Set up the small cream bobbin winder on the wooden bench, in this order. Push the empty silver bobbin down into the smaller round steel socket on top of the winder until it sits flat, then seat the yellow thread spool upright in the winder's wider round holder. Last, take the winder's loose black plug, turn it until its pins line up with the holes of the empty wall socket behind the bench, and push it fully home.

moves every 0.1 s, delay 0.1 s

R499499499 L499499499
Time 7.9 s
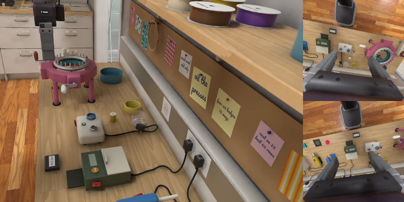C529 R436564421499600499466500594094e398472376 L412563481500600499466500594094e361469452

R499501499 L499501499
R499507499e500507500 L499506499e500507500
R499514499e500515500 L500513499e500515500
R500519499e500520500 L500519499e500520500
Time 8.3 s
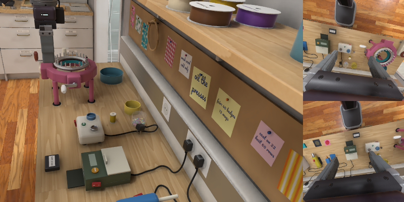C529 R436567421499600499466500594094e398473376 L412565481499600499466501594094e361470452

R500523499e501521501 L499524499e502521501
R499523499e501521501 L499524499e502521501
R499522499e500520501 L500521499e501520500
R499520499e500520500 L499520499e500520500
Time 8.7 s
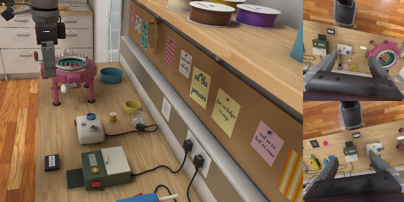C529 R436577421499600499466500594094e398482376 L412575481499600499466501594094e362479453

R499519499e500520500 L499519499e499520500
R499518499e500520499 L499518499e499520499
R499519499e500521500 L499519499e500520500
R500519499e500520500 L499519499e500520500
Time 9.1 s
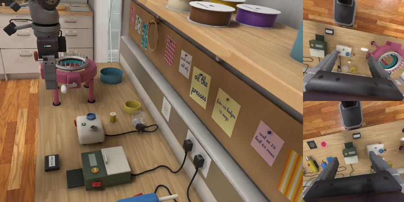C529 R436586421499600499466500594094e398491376 L412585481499600499466501594094e362488453

R500518499e500520500 L500518499e499520500
R499519499e500520500 L500518499e499520500
R499517499e499520499 L499517499e499520499
R499511499e498518497 L499511499e497518498
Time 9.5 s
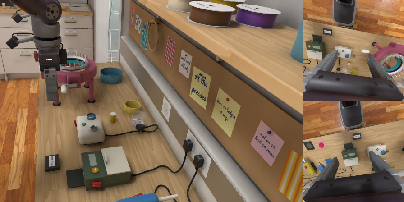C529 R436595421499600499466500594094e398500376 L412593481499600499466501594094e362497453

R499505499 L499505499e498510499
hold
hold
hold
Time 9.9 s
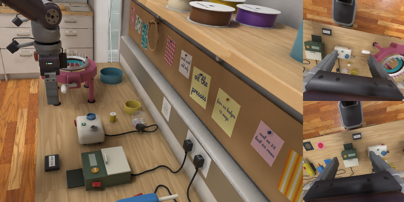C529 R436597421499600499466500594094e398505375 L412595481500600499466500594094e361502452

hold
L505505503500493500460
L512512508500485500460
L521520514500479500460
L529525520501475499480
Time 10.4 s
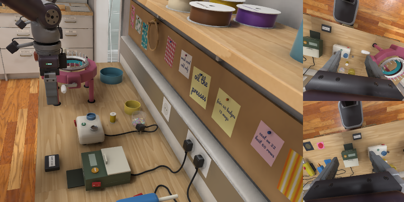C529 R436597421499600499466500594094e398505376 L415598482499600499455500590058e365503455

L532528522501475499500
L531531521501476499500
L528534519501478499500
L526537517501479499500
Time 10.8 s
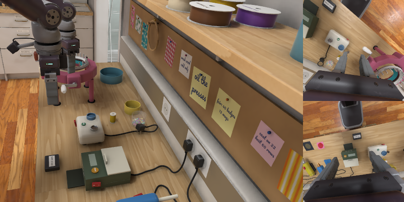C529 R436597421499600499466500594094e398505375 L429611491499600499426500567038e382510464

L524539516501481499500
L522541515501483499500
L519542513501485499500
L517543512501486498500
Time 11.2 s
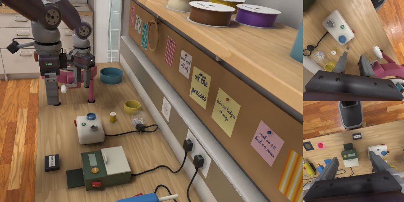C529 R436597421499600499466500594094e398505375 L440628498499600500409499542038e397522474

L516545511501488498500
L514546509501490499500
L510545507500492499500
L508542505500494499500
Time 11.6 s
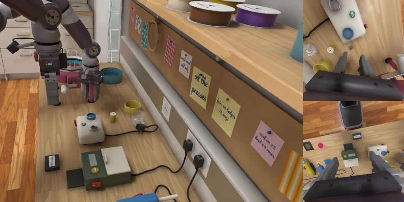C529 R436597421499600499466500594094e398505375 L447649503499600500403499524038e408538480

L504534503501496499500
L501525501501498499500
L500512499501499499500
L500503499
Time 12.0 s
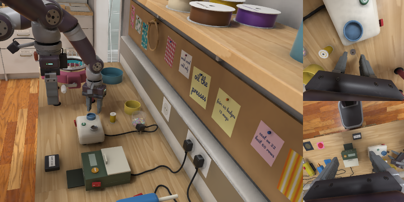C529 R436597421499600499466500594094e398505375 L450664505499600500402499518038e414551484

hold
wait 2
L499499499
L499501499
L500508500
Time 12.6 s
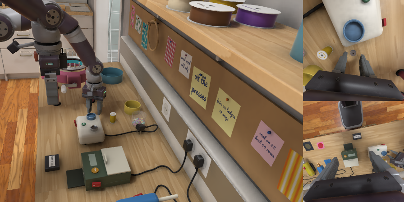C529 R436597421499600499466500594094e398505375 L450666505500600500401500517038e414552484

L501516500
L500517500
L500513500
L500507499
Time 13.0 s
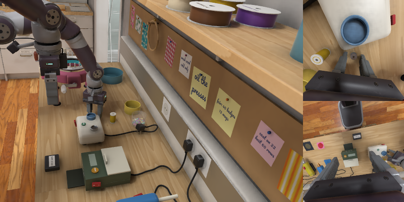C529 R436597421499600499466500594094e398505375 L450672505500600500401500517038e415557485

hold
hold
hold
L499499499
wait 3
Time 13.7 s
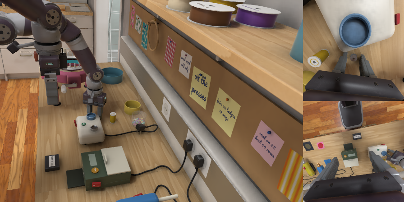C529 R436597421499600499466500594094e398505375 L450674505500600500401500517038e416558485

L499498499
hold
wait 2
L499499499500500500476
hold
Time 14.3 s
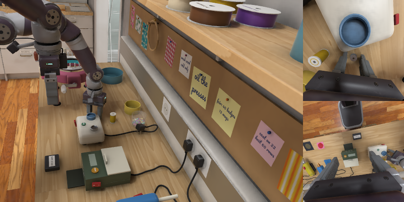C529 R436597421499600499466500594094e398505375 L450673505500600500401500517038e416558485

hold
hold
L500492499
L500480498
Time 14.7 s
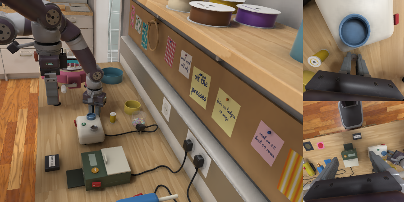C529 R436597421499600499466500594094e398505375 L450673505500600500401500517019e416558485

L500467495
L500456490
L501451486
L503451481
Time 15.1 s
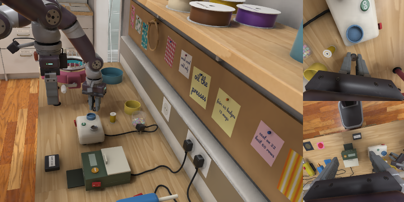C529 R436597421499600499466500594094e398505375 L451658502501600501401500517019e413547482

L504453476
R500499499 L505455471
L506461466
L508469460
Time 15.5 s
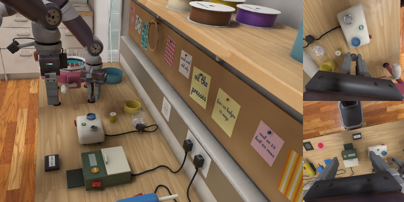C529 R436597421499600499466500594094e398505375 L453638492500600501401500517019e407532473

L509484455
L509505454
L508524460
L506537471
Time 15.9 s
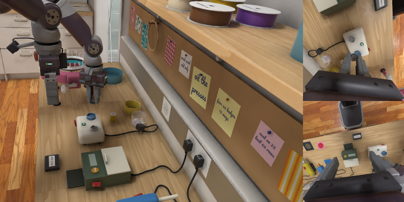C529 R436597421499600499466500594094e398505376 L456635473500600501401499517019e407527462

L503538482499500499500
L501532491
L499521496
L499508498
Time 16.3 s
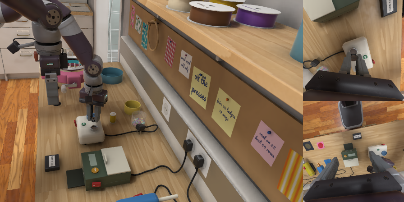C529 R436597421499600499466500594094e398505375 L457650466500600500401499517019e414536459

hold
hold
hold
hold
L500507500
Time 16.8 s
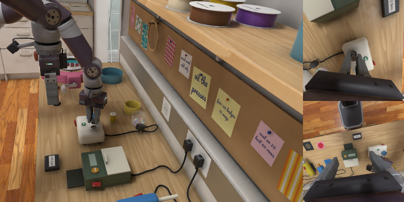C529 R436597421499600499466500594094e398505375 L457651466500600500401500517019e415538459

L500513500
L500513499
L499511499
L499508500
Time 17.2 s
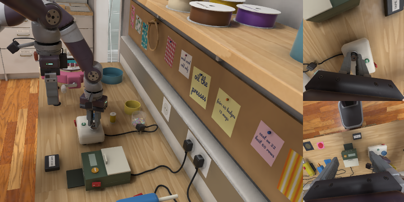C529 R436597421499600499466500594094e398505375 L457656466500600500401500517019e417541459

L499505500
hold
hold
L499503499
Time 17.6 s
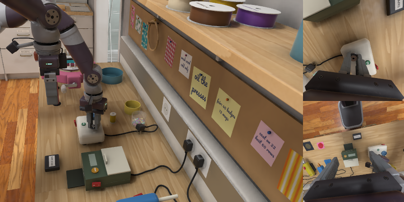C529 R436597421499600499466500594094e398505376 L457657466500600500401500517019e418542459

L499503499
hold
L499503499500500500527
hold
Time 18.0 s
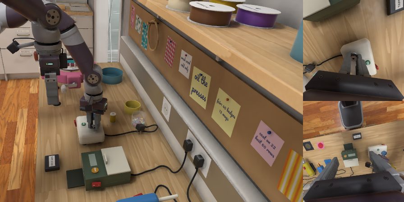C529 R436597421499600499466500594094e398505376 L457658466500600500401500517019e418543459

hold
hold
L499496499
L499486501500502500500
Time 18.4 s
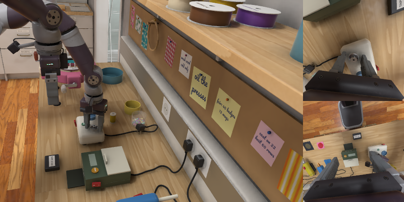C529 R436597421499600499466500594094e398505375 L457659466500600500401500517046e418543459

L501477505500505500500
L506476519500512499500
L511479532501521499500
L513486538502526500500
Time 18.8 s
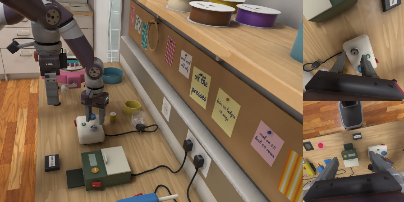C529 R436597421499600499466500594094e398505375 L459651470501600500404501527046e415539461

L513493539502529499500
L513499539502530499500
L513503538502530499500
L512510537502528499500
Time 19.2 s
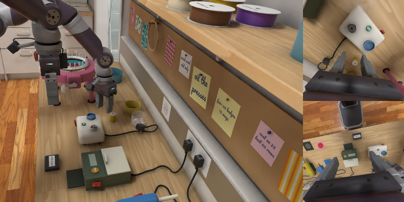C529 R436597421499600499466500594094e398505375 L466647487502600501424501565046e416542470

L512515536503524499500
L508519524502516499500
L504519511501509499500
L501512503
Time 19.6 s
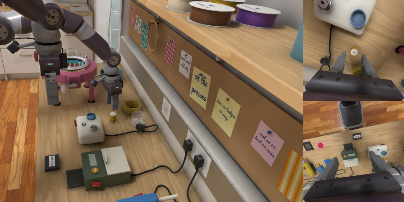C529 R436597421499600499466500594094e398505375 L471654501504600501451501587046e418554478

hold
L499499498
hold
hold
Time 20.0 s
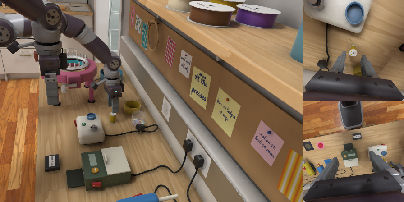C529 R436597421499600499466500594094e398505375 L471657502504600502454500589046e419556478

hold
L500507499
L500516498
L499519498
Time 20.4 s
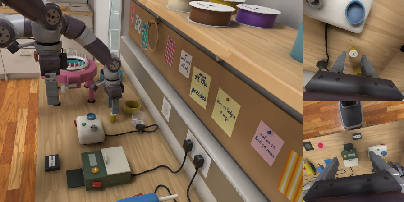C529 R436597421499600499466500594094e398505375 L472660502505600502454500589046e419557479

L499519498
L499516499
L499512499
L499506499
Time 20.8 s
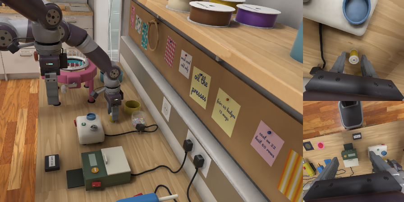C529 R436597421499600499466500594094e398505375 L472668502504600502454500589046e421564479

L499501499
hold
hold
hold
L499499499500500500476
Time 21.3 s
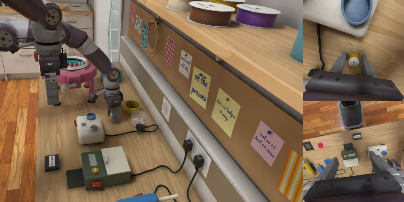C529 R436597421499600499466500594094e398505375 L472669502505600502454500589046e421565479

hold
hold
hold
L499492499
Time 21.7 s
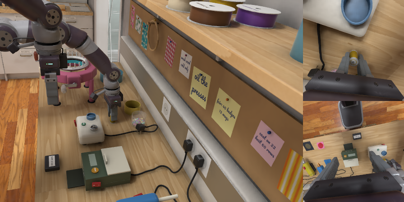C529 R436597421499600499466500594094e398505375 L471669502505600502454500589027e421565479

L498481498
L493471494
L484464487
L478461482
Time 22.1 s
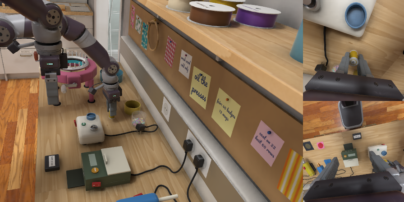C529 R436597421499600499466500594094e398505375 L469660500505600502454500589028e419558478

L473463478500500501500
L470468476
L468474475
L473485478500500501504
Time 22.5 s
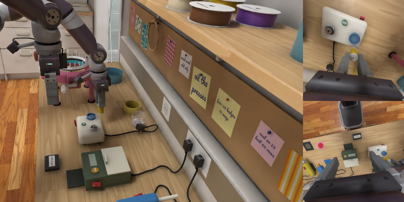C529 R436597421499600499466500594094e398505375 L457645491505600503453500589028e411538472

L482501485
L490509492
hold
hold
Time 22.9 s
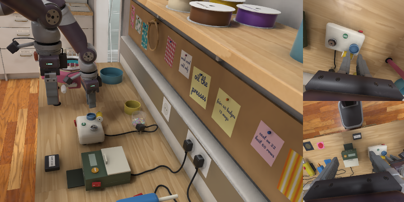C529 R436597421499600499466500594094e398505376 L450645486505600503454499589022e408532469

hold
L499499498500499500514
L502501490500493500500
L506502483499485500500
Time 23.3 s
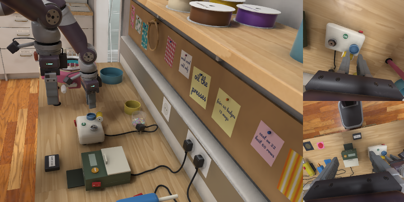C529 R436597421499600499466500594094e398505375 L450645486504600503452500588036e408532469

L508502479498478500500
L508502478498472500500
L507502478498470501500
L506503478498470501500
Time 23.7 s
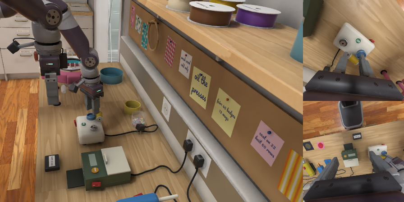C529 R436597421499600499466500594094e398505375 L454647477503600502424501564036e410534465

L506504478498470500500
L506507480498471500500
L505512485498478501500
L503515490499487500500
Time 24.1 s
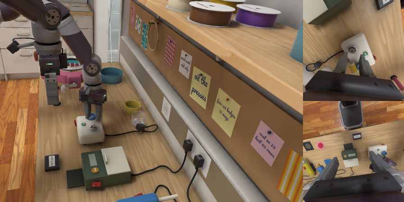C529 R436597421499600499466500594094e398505375 L456650468500600501403500526036e413536460

L501510495500494500500
hold
hold
L499498500500500499500
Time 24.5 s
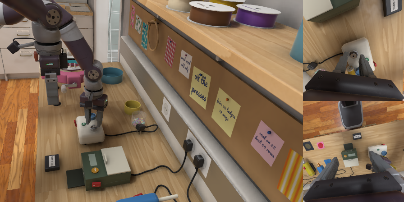C529 R436597421499600499466500594094e398505375 L457653466500600500402499517036e416540459

hold
hold
hold
L499503500
L499507500
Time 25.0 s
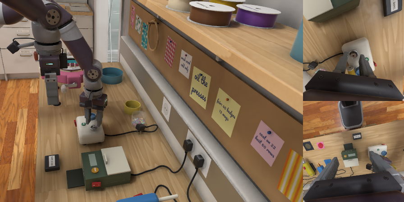C529 R436597421499600499466500594094e398505375 L457653466500600500401500517036e416540459

L499508500
L500507500
hold
L499500500
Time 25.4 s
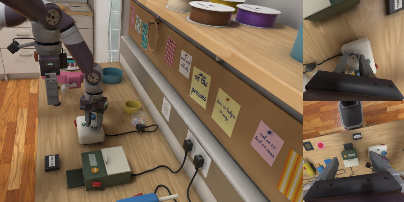C529 R436597421499600499466500594094e398505375 L457657466500600500401500517036e417542459

hold
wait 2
L499500499500500500478
hold
hold
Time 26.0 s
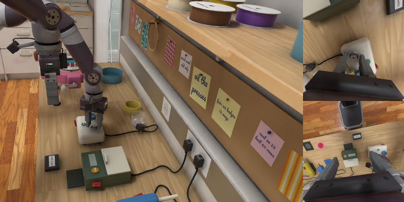C529 R436597421499600499466500594094e398505375 L457657466500600500401500517025e417542459

hold
L499498500
hold
L499498501
hold
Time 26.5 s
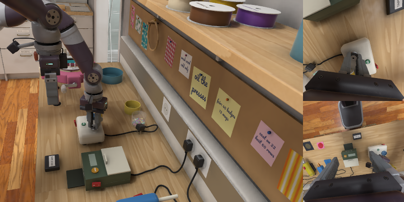C529 R436597421499600499466500594094e398505375 L457657467500600500401500517019e417542459

L500500501
L500501500
L499502499
L499502498
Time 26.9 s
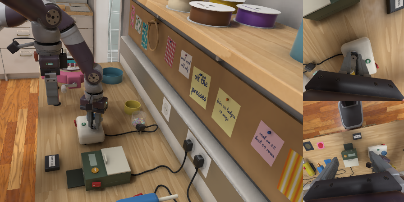C529 R436597421499600499466500594094e398505375 L457657467500600500401500517019e417543460

L498503498
L498504499
hold
L499503500
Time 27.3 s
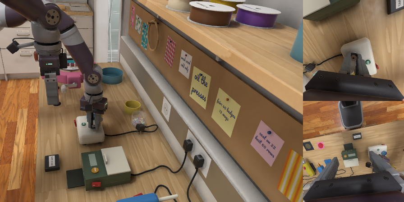C529 R436597421499600499466500594094e398505375 L457658467500600500401500517019e417543459

L499502500
hold
hold
R499499500500500500460 L499502500500500500536
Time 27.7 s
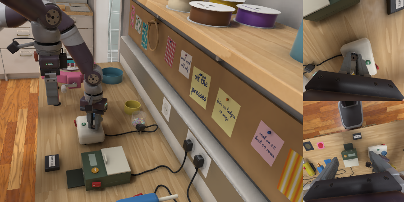C529 R436597421499600499466500594094e398505376 L457658467500600500401500517019e418543459

R499499500500500500460
R499499500500500500460
R499499499500500500487
hold
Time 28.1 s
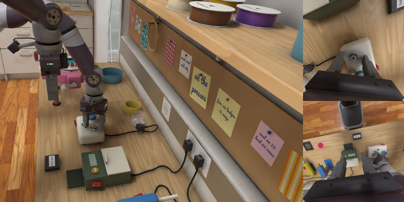C529 R436597421499600499466500594042e398505376 L457659467500600500401500517055e418544459

hold
L499492500500501500500
L500480501500504500500
R501504504501502500500 L501473508501512499500
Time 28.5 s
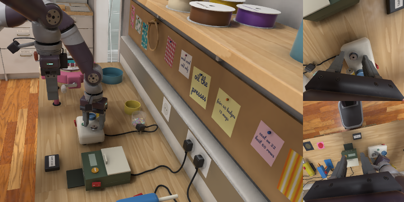C529 R436597421499600499466500594042e398505376 L457656467500600500402500519055e417543459

R504512511503506501500 L502473520502522498500
R509520519506512502500 L504478528503529498500
R513526527509518503500 L505485530503531498500
R515529530511523505500 L505490528504531498500
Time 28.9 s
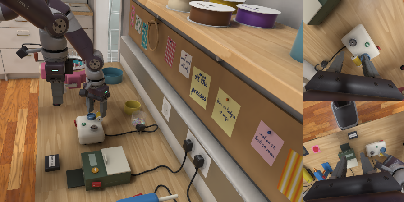C529 R439604428497600506479494598042e402507380 L459646476504600502415502552055e413536462

R515527529512525507500 L503493525505531498500
R513525526513526508500 L503494524505531498500
R512523524513526509500 L503495524505532498500
R512521523512526510500 L503496523506532499500
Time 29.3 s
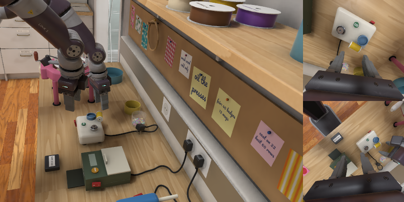C529 R446616440492597525518477596042e412514388 L462643488509599505449501586055e411535468

R512521523512526512500 L504496523507531499500
R512521524511525513500 L504496524507531499500
R512520523511524514500 L504496524507531500500
R511520523511523515500 L503496525507531500500
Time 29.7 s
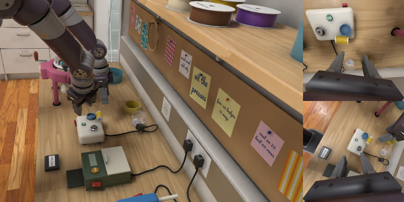C529 R452626451488589544557470576042e422523393 L464642499514599508494493600055e410536473

R512521524511523517500 L503496526508531500500
R511522525510522518500 L504495528508530500500
R511524527510521519500 L505494531508530500500
R511526530509520519500 L505494530508526500500
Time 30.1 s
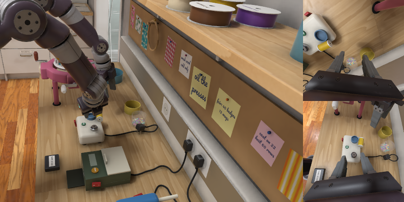C529 R457636462484577561585480548042e432535397 L467640511519597511540482590055e409538478

R509527532508517518500 L503494526506519500500
R505525529507513514500 L502494518504512500500
R500519522505508509500 L500496507
R498511513503504504500 L499498500
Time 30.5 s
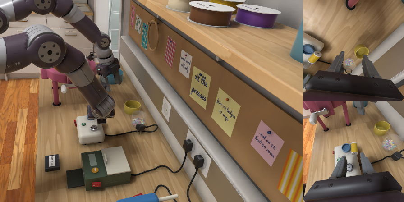C529 R461648475481566573596499526042e439553404 L469639521523597512562476575055e408541483

hold
R499499500
hold
hold
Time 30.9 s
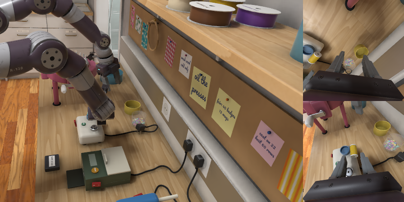C529 R461650477482564574597500524042e439558406 L469638521523597513561476575055e408541484

hold
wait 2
R499498497 L499498498
hold
L500499498
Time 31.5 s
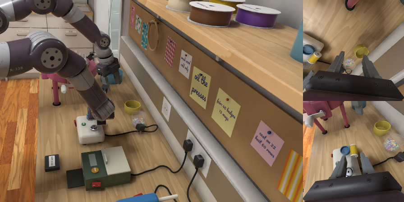C529 R461650477482564574597500524042e439557406 L469638521523597513561476575055e408541484

R499499499
hold
R499500500
R497504504
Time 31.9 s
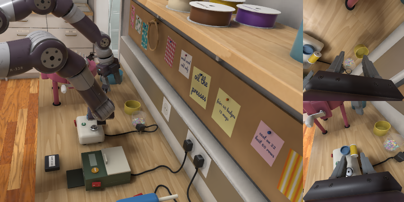C529 R461650477482564574597500524042e439557406 L469638521523597513561476575055e408541483

R496508509
R496510511
R496510510
R498508508
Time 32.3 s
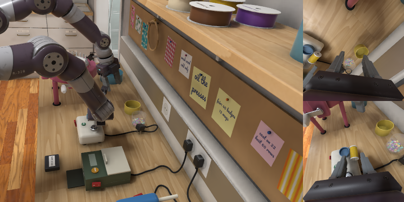C529 R459654482481565574597500524042e439561408 L469638521523597513561476575055e408541483

R498506505
R498502502
hold
hold
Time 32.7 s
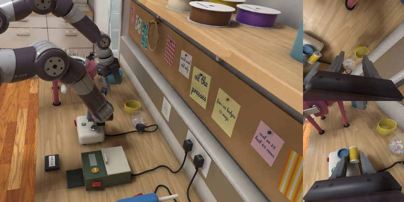C529 R459656484482564574597500524042e438565410 L469638521523597513561476575055e408541483

hold
R500499499500500500476
hold
hold
hold
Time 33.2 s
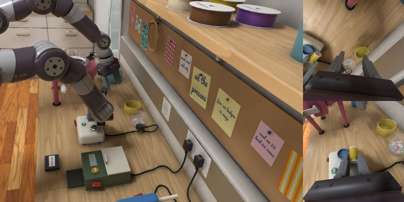C529 R459656484481565574597500524026e438565410 L469638521523597513561476575055e408541483

R499497499
R499487499500500499500
R499477499500498496500
R497478499500494487500
R496483500499490477500
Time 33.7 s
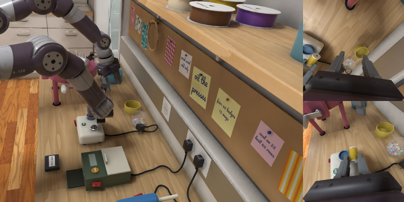C529 R459651484483565574597497525026e437560410 L469639521523597513561476575055e408541483

R495489500498488472500
R495492500497487471500
R496493500496486471500
R496494500494485472500
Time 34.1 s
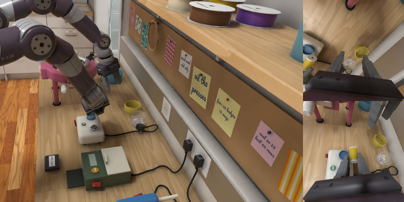C529 R457646485497572570583462542026e430551411 L469638521523597513561476575055e408541484

R496495500493485472500
R495495500492485473500
R495494500490485473500
R495494500489485474500
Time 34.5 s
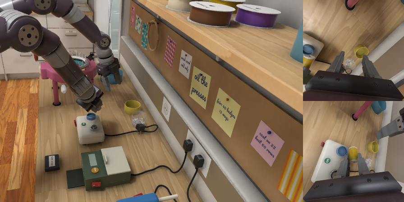C529 R456644485514577562549440563026e421547411 L469638521523597513561476575055e408541483

R495495500488485475500
R495496499487485475500
R495495499486484476500
R495495500485484478500e487497510
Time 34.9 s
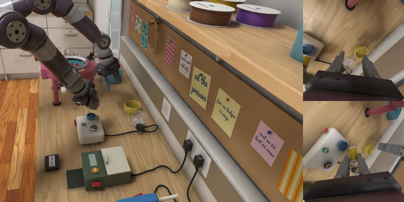C529 R454642486531580552507443582026e413547412 L469638521523597513561476575055e408541483

R494496500483484478500e487498513 Le501502500
R493496500482485478500
R492497500482485480500
R491499501482486482500
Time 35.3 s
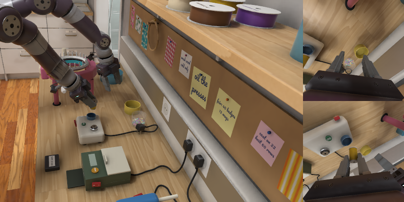C529 R452641487546579540470471591026e407545418 L469638521523597513561476575055e408541483

R493505500486490487500 L499499498
R496509499491494492500
R498506499496497496500
hold
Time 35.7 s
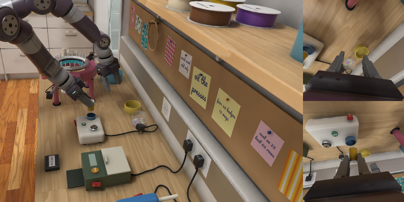C529 R449643487556577531452499588026e403548423 L469638521523597513561476575055e408541483

hold
hold
hold
R500507498499500499500
R500515497497500499500
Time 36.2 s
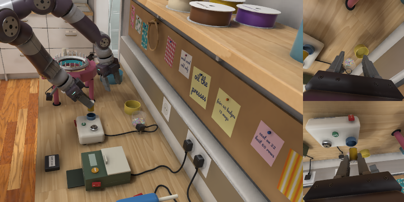C529 R449643487556577531452500588026e402548424 L469638521523597513561476575055e408541483

R500516497
R499512498
R499509499
R499507498
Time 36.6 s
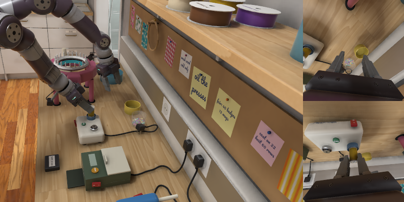C529 R449650487557577529452503588026e403553426 L469639521523597513561476575055e408541483

R499503498
hold
R500502498
hold
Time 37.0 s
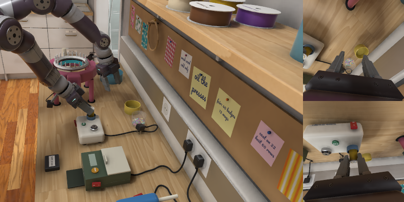C529 R449651487557576529452503588026e403555426 L469638521523597513561476575055e408541483

R500502498500500500524
hold
hold
hold
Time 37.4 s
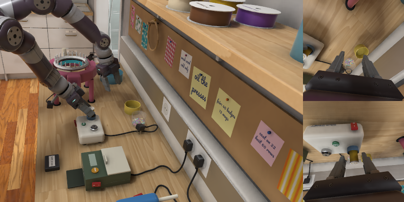C529 R449652487557577529452503588050e403555426 L469639521523597513561476575055e408541483

R498497497 L500499497501501500500
R494488496 L506501490502506501500
R491478493 L513503482504511502500
R490471484500500501500 L517504476506518502500
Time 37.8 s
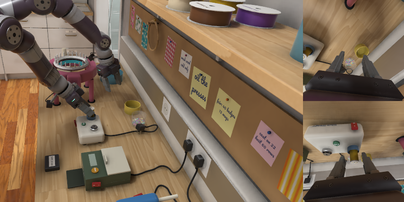C529 R448650487557577529452503588050e402553426 L470639519523597513564475572055e409542482

R491469474499501502500 L519505472508524503500
R496474463498502504500 L518504473510526503500
R501481454498502505500 L517503475510527504500
R504487450498502506500 L516502477509527504500
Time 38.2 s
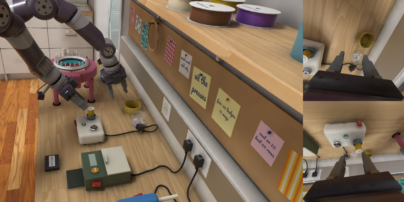C529 R445638476555579528453502588050e400539417 L478642508524596517585471544055e413544476

R506491448497503506500 L515502478510527504500
R506493449496504507500 L514502479510527505500
R506494448496504507500 L514502479510527505500
R507494448496504507500 L515503479510527505500
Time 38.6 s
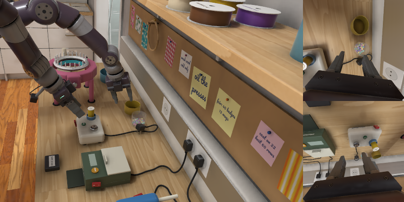C529 R446633455548584524456500590050e403527405 L484643499525595521597474500055e417546469

R507495448496503507500 L515504478510526505500
R507496448497503507500 L517505478510526506500
R508496448497504507500 L517508478510526506500
R508495448496504507500 L519513479510525506500
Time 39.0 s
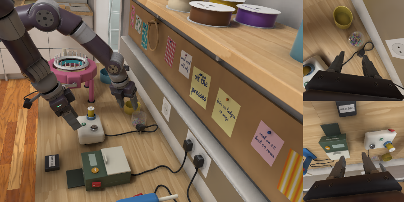C529 R449631433540590518459499591050e406519392 L491645489526593525590486458055e421550463

R507495449496503506500 L520517482509523506500
R506495450497503505500 L516519491506516504500
R505494453497503504500 L510518499504509502500
R504495463497502503500 L504511501502504500500
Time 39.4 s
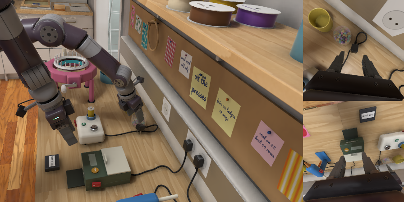C529 R452629411532594514464499593050e409512381 L499653482527592528571501429055e426560458

R502497474
R500498485
hold
hold
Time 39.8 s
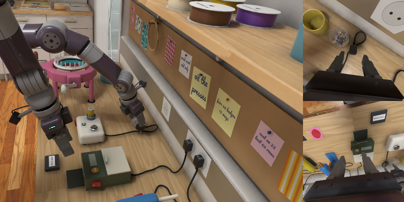C529 R453627399529595511465499594050e410509376 L501656482528592529568502427055e427564458

hold
hold
hold
hold
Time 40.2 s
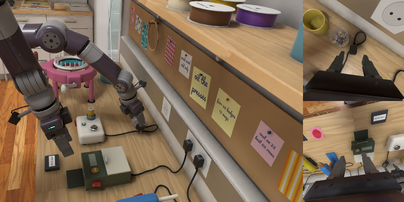C529 R453627399529595511466500594050e410509376 L501656482528592529568502427055e427564458

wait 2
R499500500 L498499501
R499500501
L499499501
hold
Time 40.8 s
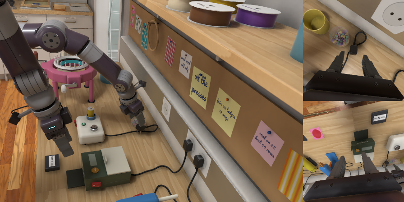C529 R453627399529595511465500594050e410509376 L500656482528592529568502427055e427564458

hold
L500508501502497499490
L502518503504495499500
L503522504503495499500
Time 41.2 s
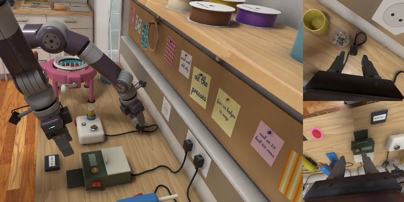C529 R453627399529595511466500594050e410509376 L501657483528591530570502428045e427565458

L504520505502497499500
L503516505
L502511504
L501506502
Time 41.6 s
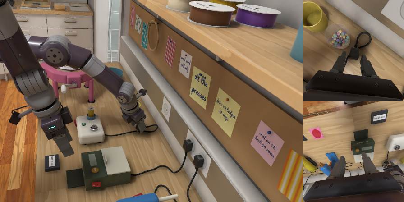C529 R453627399529595511466500594050e410509376 L503667485527590535573504432045e429576457

hold
hold
hold
hold
L498499500500499500460
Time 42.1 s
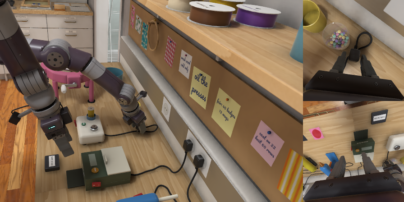C529 R453627399529595511466500594050e410509376 L503668486527590535573504432045e429579458

L498499500500499500460
L499499500500500500469
hold
hold
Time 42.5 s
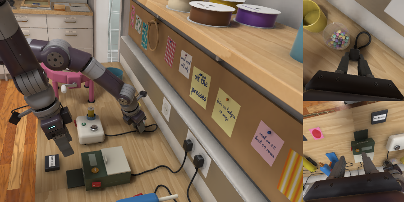C529 R453627399529595511466500594050e410509376 L503668486527590535573504432029e429579458

hold
L498487498500499499500
L497476497499496497500
R499499499 L498476496496488492500
L500481496493479487500
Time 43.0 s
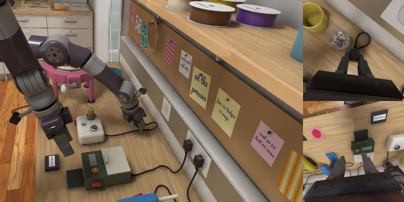C529 R453627399529595511466500594050e410509376 L503664485528589535575502434029e429573457

L501485497491475484500
L501487498490475484500
L502489499489475484500
L502489498488475484500e498488501
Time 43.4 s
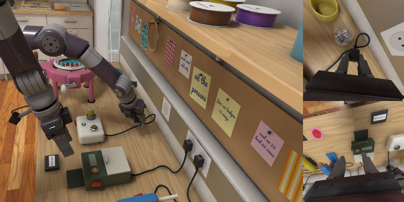C529 R453627399529595511466500594050e410509376 L504657484535587534591477466029e427566457

L502489498488476484500
L502490498488476484500
L502491498487475484500
L502490498486476484500
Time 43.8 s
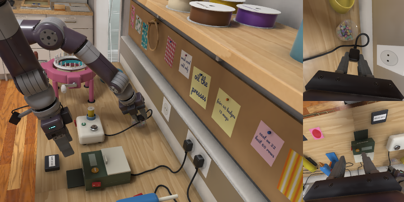C529 R453627399529595511465500594050e410509376 L505653483543584533588452507029e425561457

L503490499485476484500
L502491499485477484500
L503491498484477484500
L503491498484477485500
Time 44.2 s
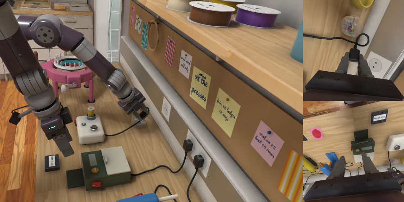C529 R453627399529595511466500594050e410509376 L507649483551580531564441549029e423560457

L503491499483477485500
L503490499483478484500
L503490499482479484500
L504491499481479485500
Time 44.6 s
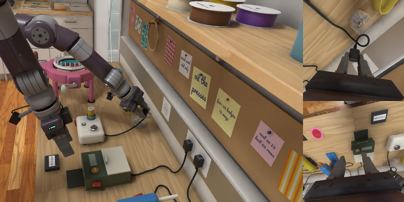C529 R453627399529595511466500594050e411509376 L509645482558576529528447580029e419561457

L505491499481479486500
L506490499480480486500
L508490500480480485500
L509491501481482486500
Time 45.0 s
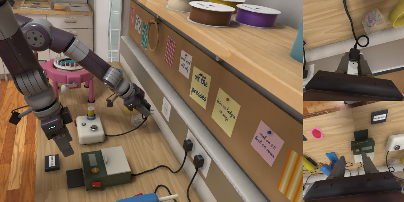C529 R453627399529595511466500594050e411509376 L511642482565571527490473596029e415564457

L510493502485486490500
L510495503490491493500
L506497501496496495500
L502498500
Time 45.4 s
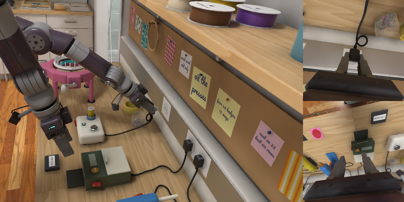C529 R453627399529595511466500594050e410509376 L516639482569568525467498594029e415567458

L500498500500500499500
hold
hold
hold
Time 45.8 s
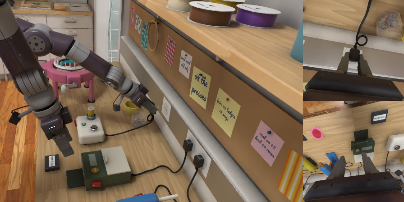C529 R453627399529595511466500594050e410509376 L516639483570567525466500594029e415568458

L506499502499500501500
L512501504499499503500
L513502505499499504500
L512501505499500503500
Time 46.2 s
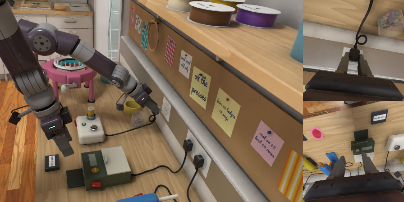C529 R453627399529595511466500594050e410509376 L520640484567570525465500594029e419567459

L509499504
L507497503
L506497503
L505498502500500499500
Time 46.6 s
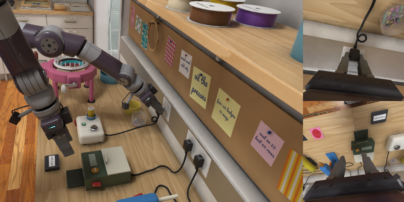C529 R453627399529595511466500594050e410509376 L524640485565572525465499594029e424569460

hold
hold
L502499501
hold
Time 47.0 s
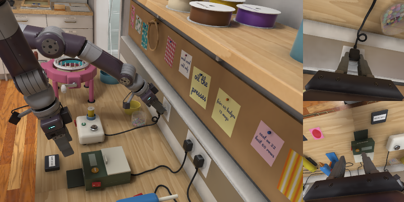C529 R453627399529595511466500594050e411509376 L525640485565572524465500594029e425570460

hold
L505500502
L509501504
L511502505501500498500
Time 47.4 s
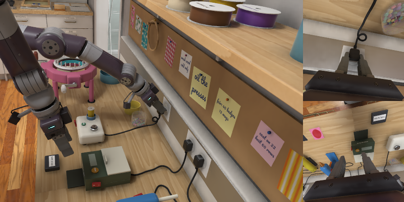C529 R452627399529595511466500594050e411509376 L525640486565572524465500594029e425571461

L512503505
L511504505
L512505505
L513506506501500497500
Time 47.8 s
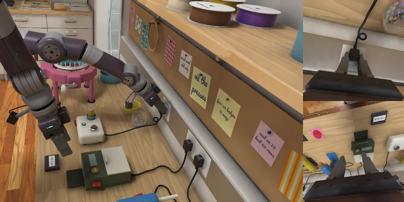C529 R451626399530595511466500594050e411509376 L527640486565572524465500594029e427575461

L513507506
R504502502
L512506505
L509503504501500499500
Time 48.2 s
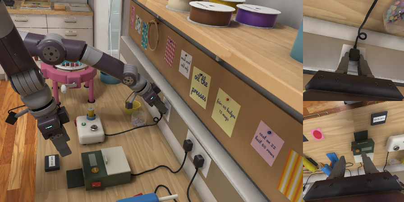C529 R451627398530595511465500594050e411510376 L527641486565572524465501594029e427576461

L505500502501500500500
L502498501
L500497500500499500500
hold
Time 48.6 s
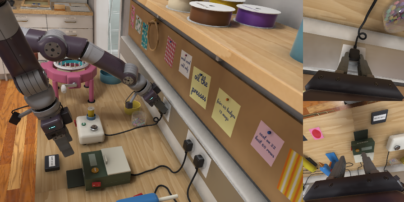C529 R453627399529595511466500594050e411510376 L527640486565572524466500594029e426572461

R499498499
hold
R498500499
R498500499
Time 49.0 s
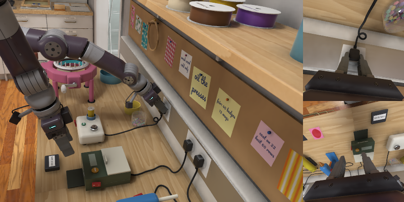C529 R453627399529595511466500594050e411509376 L527640486565573524466500594029e426572461

hold
hold
L500497500500499500513
hold
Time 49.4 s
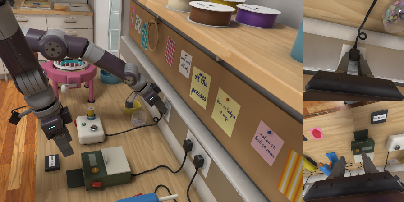C529 R453627399529595511465500594050e410509376 L527640486564573524466500594029e426572461

hold
L500499499
L500499499501500499500
L499500500502499496500
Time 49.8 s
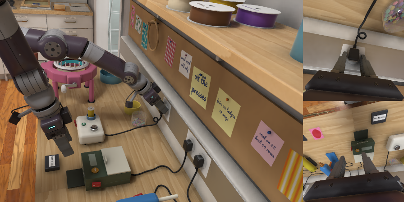C529 R453627399529595511466500594050e410509376 L527640487564573524465500594042e426572461

L499503499503499493500
L498506498504500491500
L497508498504501490500
L496505498503501491500
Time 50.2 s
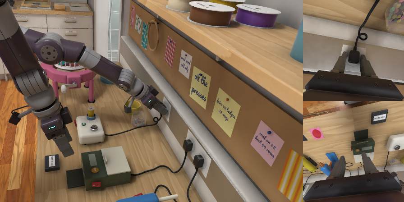C529 R453627399529595511466500594050e411509376 L527642486572564527465500594042e423575460

L495502498502500494500e488519497
L497500499501500496500e495509498
Le499504500
hold
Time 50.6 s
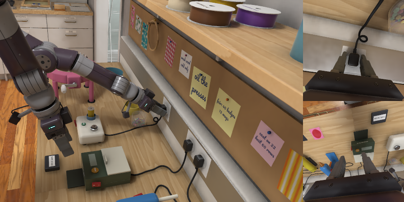C529 R453627399529595511465500594050e410509376 L526643486577557528465501594042e418583459

hold
hold
hold
L498498499501500500460
L498499500501500500460
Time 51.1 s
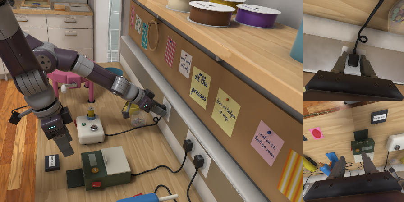C529 R453627399529595511465500594050e410509376 L526643486577557528465501594042e418583459

L499499500500500500460
hold
hold
hold
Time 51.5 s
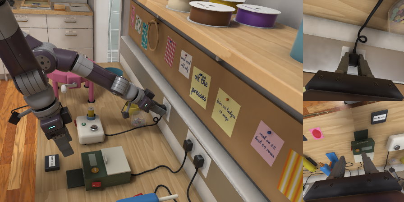C529 R453627399529595511466500594050e410509376 L526643486577557529465500594029e418583459

hold
hold
hold
hold
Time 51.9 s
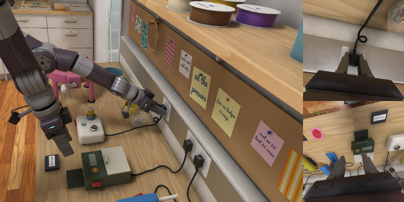C529 R453627399529595511466500594050e410509376 L526643486577557529465500594029e418583458

hold
L503500502
L507500503501500499500
L509501504
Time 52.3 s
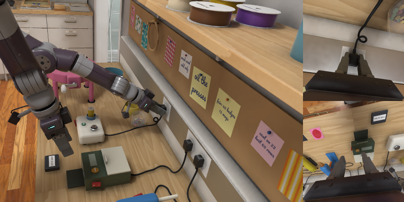C529 R452627399529595511465500594050e411509376 L526643486577557529465500594029e418584459

L511501505
L512502506500500499500e508502503
L512502505e507503502
L511502505
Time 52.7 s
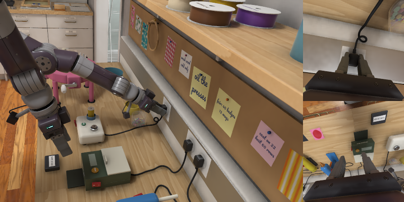C529 R452627399530595511466500594050e411509376 L527643486577556529465500594029e420585459

L510502505
L507500503
L503499501500500501500
L500498500
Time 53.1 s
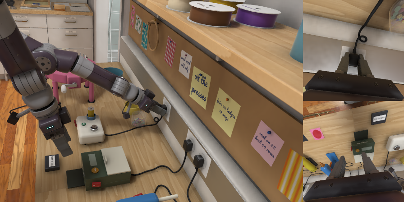C529 R452627399529595511466500594050e411510376 L527643486578556529465500594029e419585459

L498497499500499502500
hold
hold
L498497499500500500500
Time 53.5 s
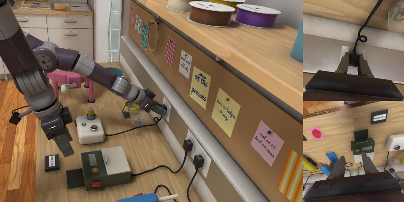C529 R453627399529595511465500594050e411509376 L526643486577557529465499594029e419583459

hold
hold
L498497499500500500520
hold
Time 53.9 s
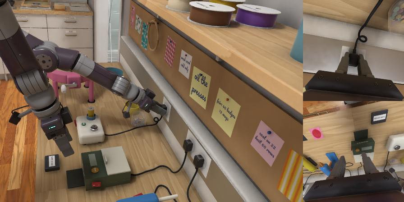C529 R453627399529595511465500594050e410509376 L526643486577557529465500594029e419582459

hold
hold
L498499499
L490495496
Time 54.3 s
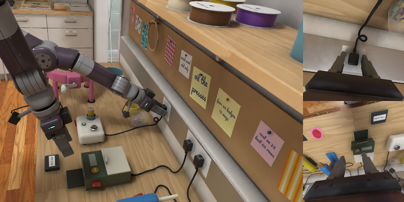C529 R453627399529595511465500594050e410509376 L526643486577557529465500594049e419582459

L480489492e484486495
L471485488e477480492
L466486486e472480491
L471489488e476483492
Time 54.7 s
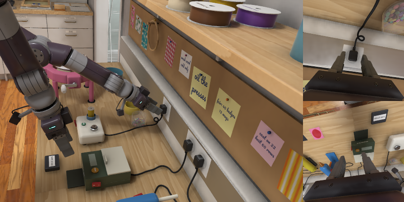C529 R453627399529595511465500594050e410509376 L519639483577557529465500594049e411577457

L479492491e484487494
L489496495
hold
hold
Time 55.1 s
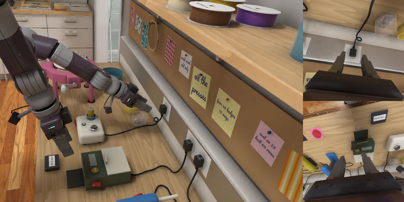C529 R453627399529595511465500594050e411509376 L509635480577557529465500594049e403571454

L498499500
hold
hold
hold
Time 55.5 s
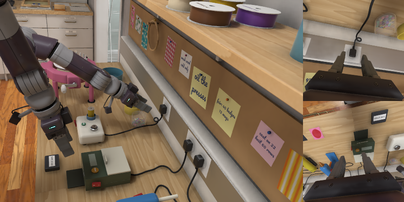C529 R453627399529595511466500594050e411509376 L509635480577557529465500594049e403571454

hold
hold
hold
hold
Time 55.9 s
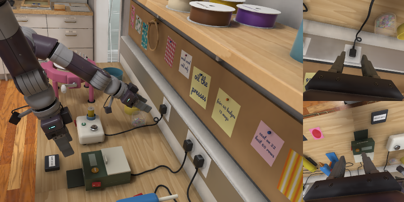C529 R453627399529595511465500594050e411509376 L509635480577557529465500594049e403571454

hold
hold
hold
hold
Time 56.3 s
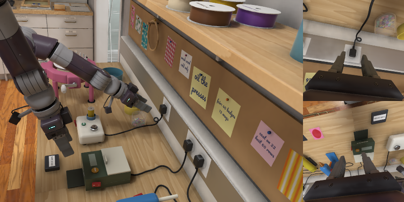C529 R453627399529595511466500594050e411509376 L509635480577557529465500594049e403571454

done
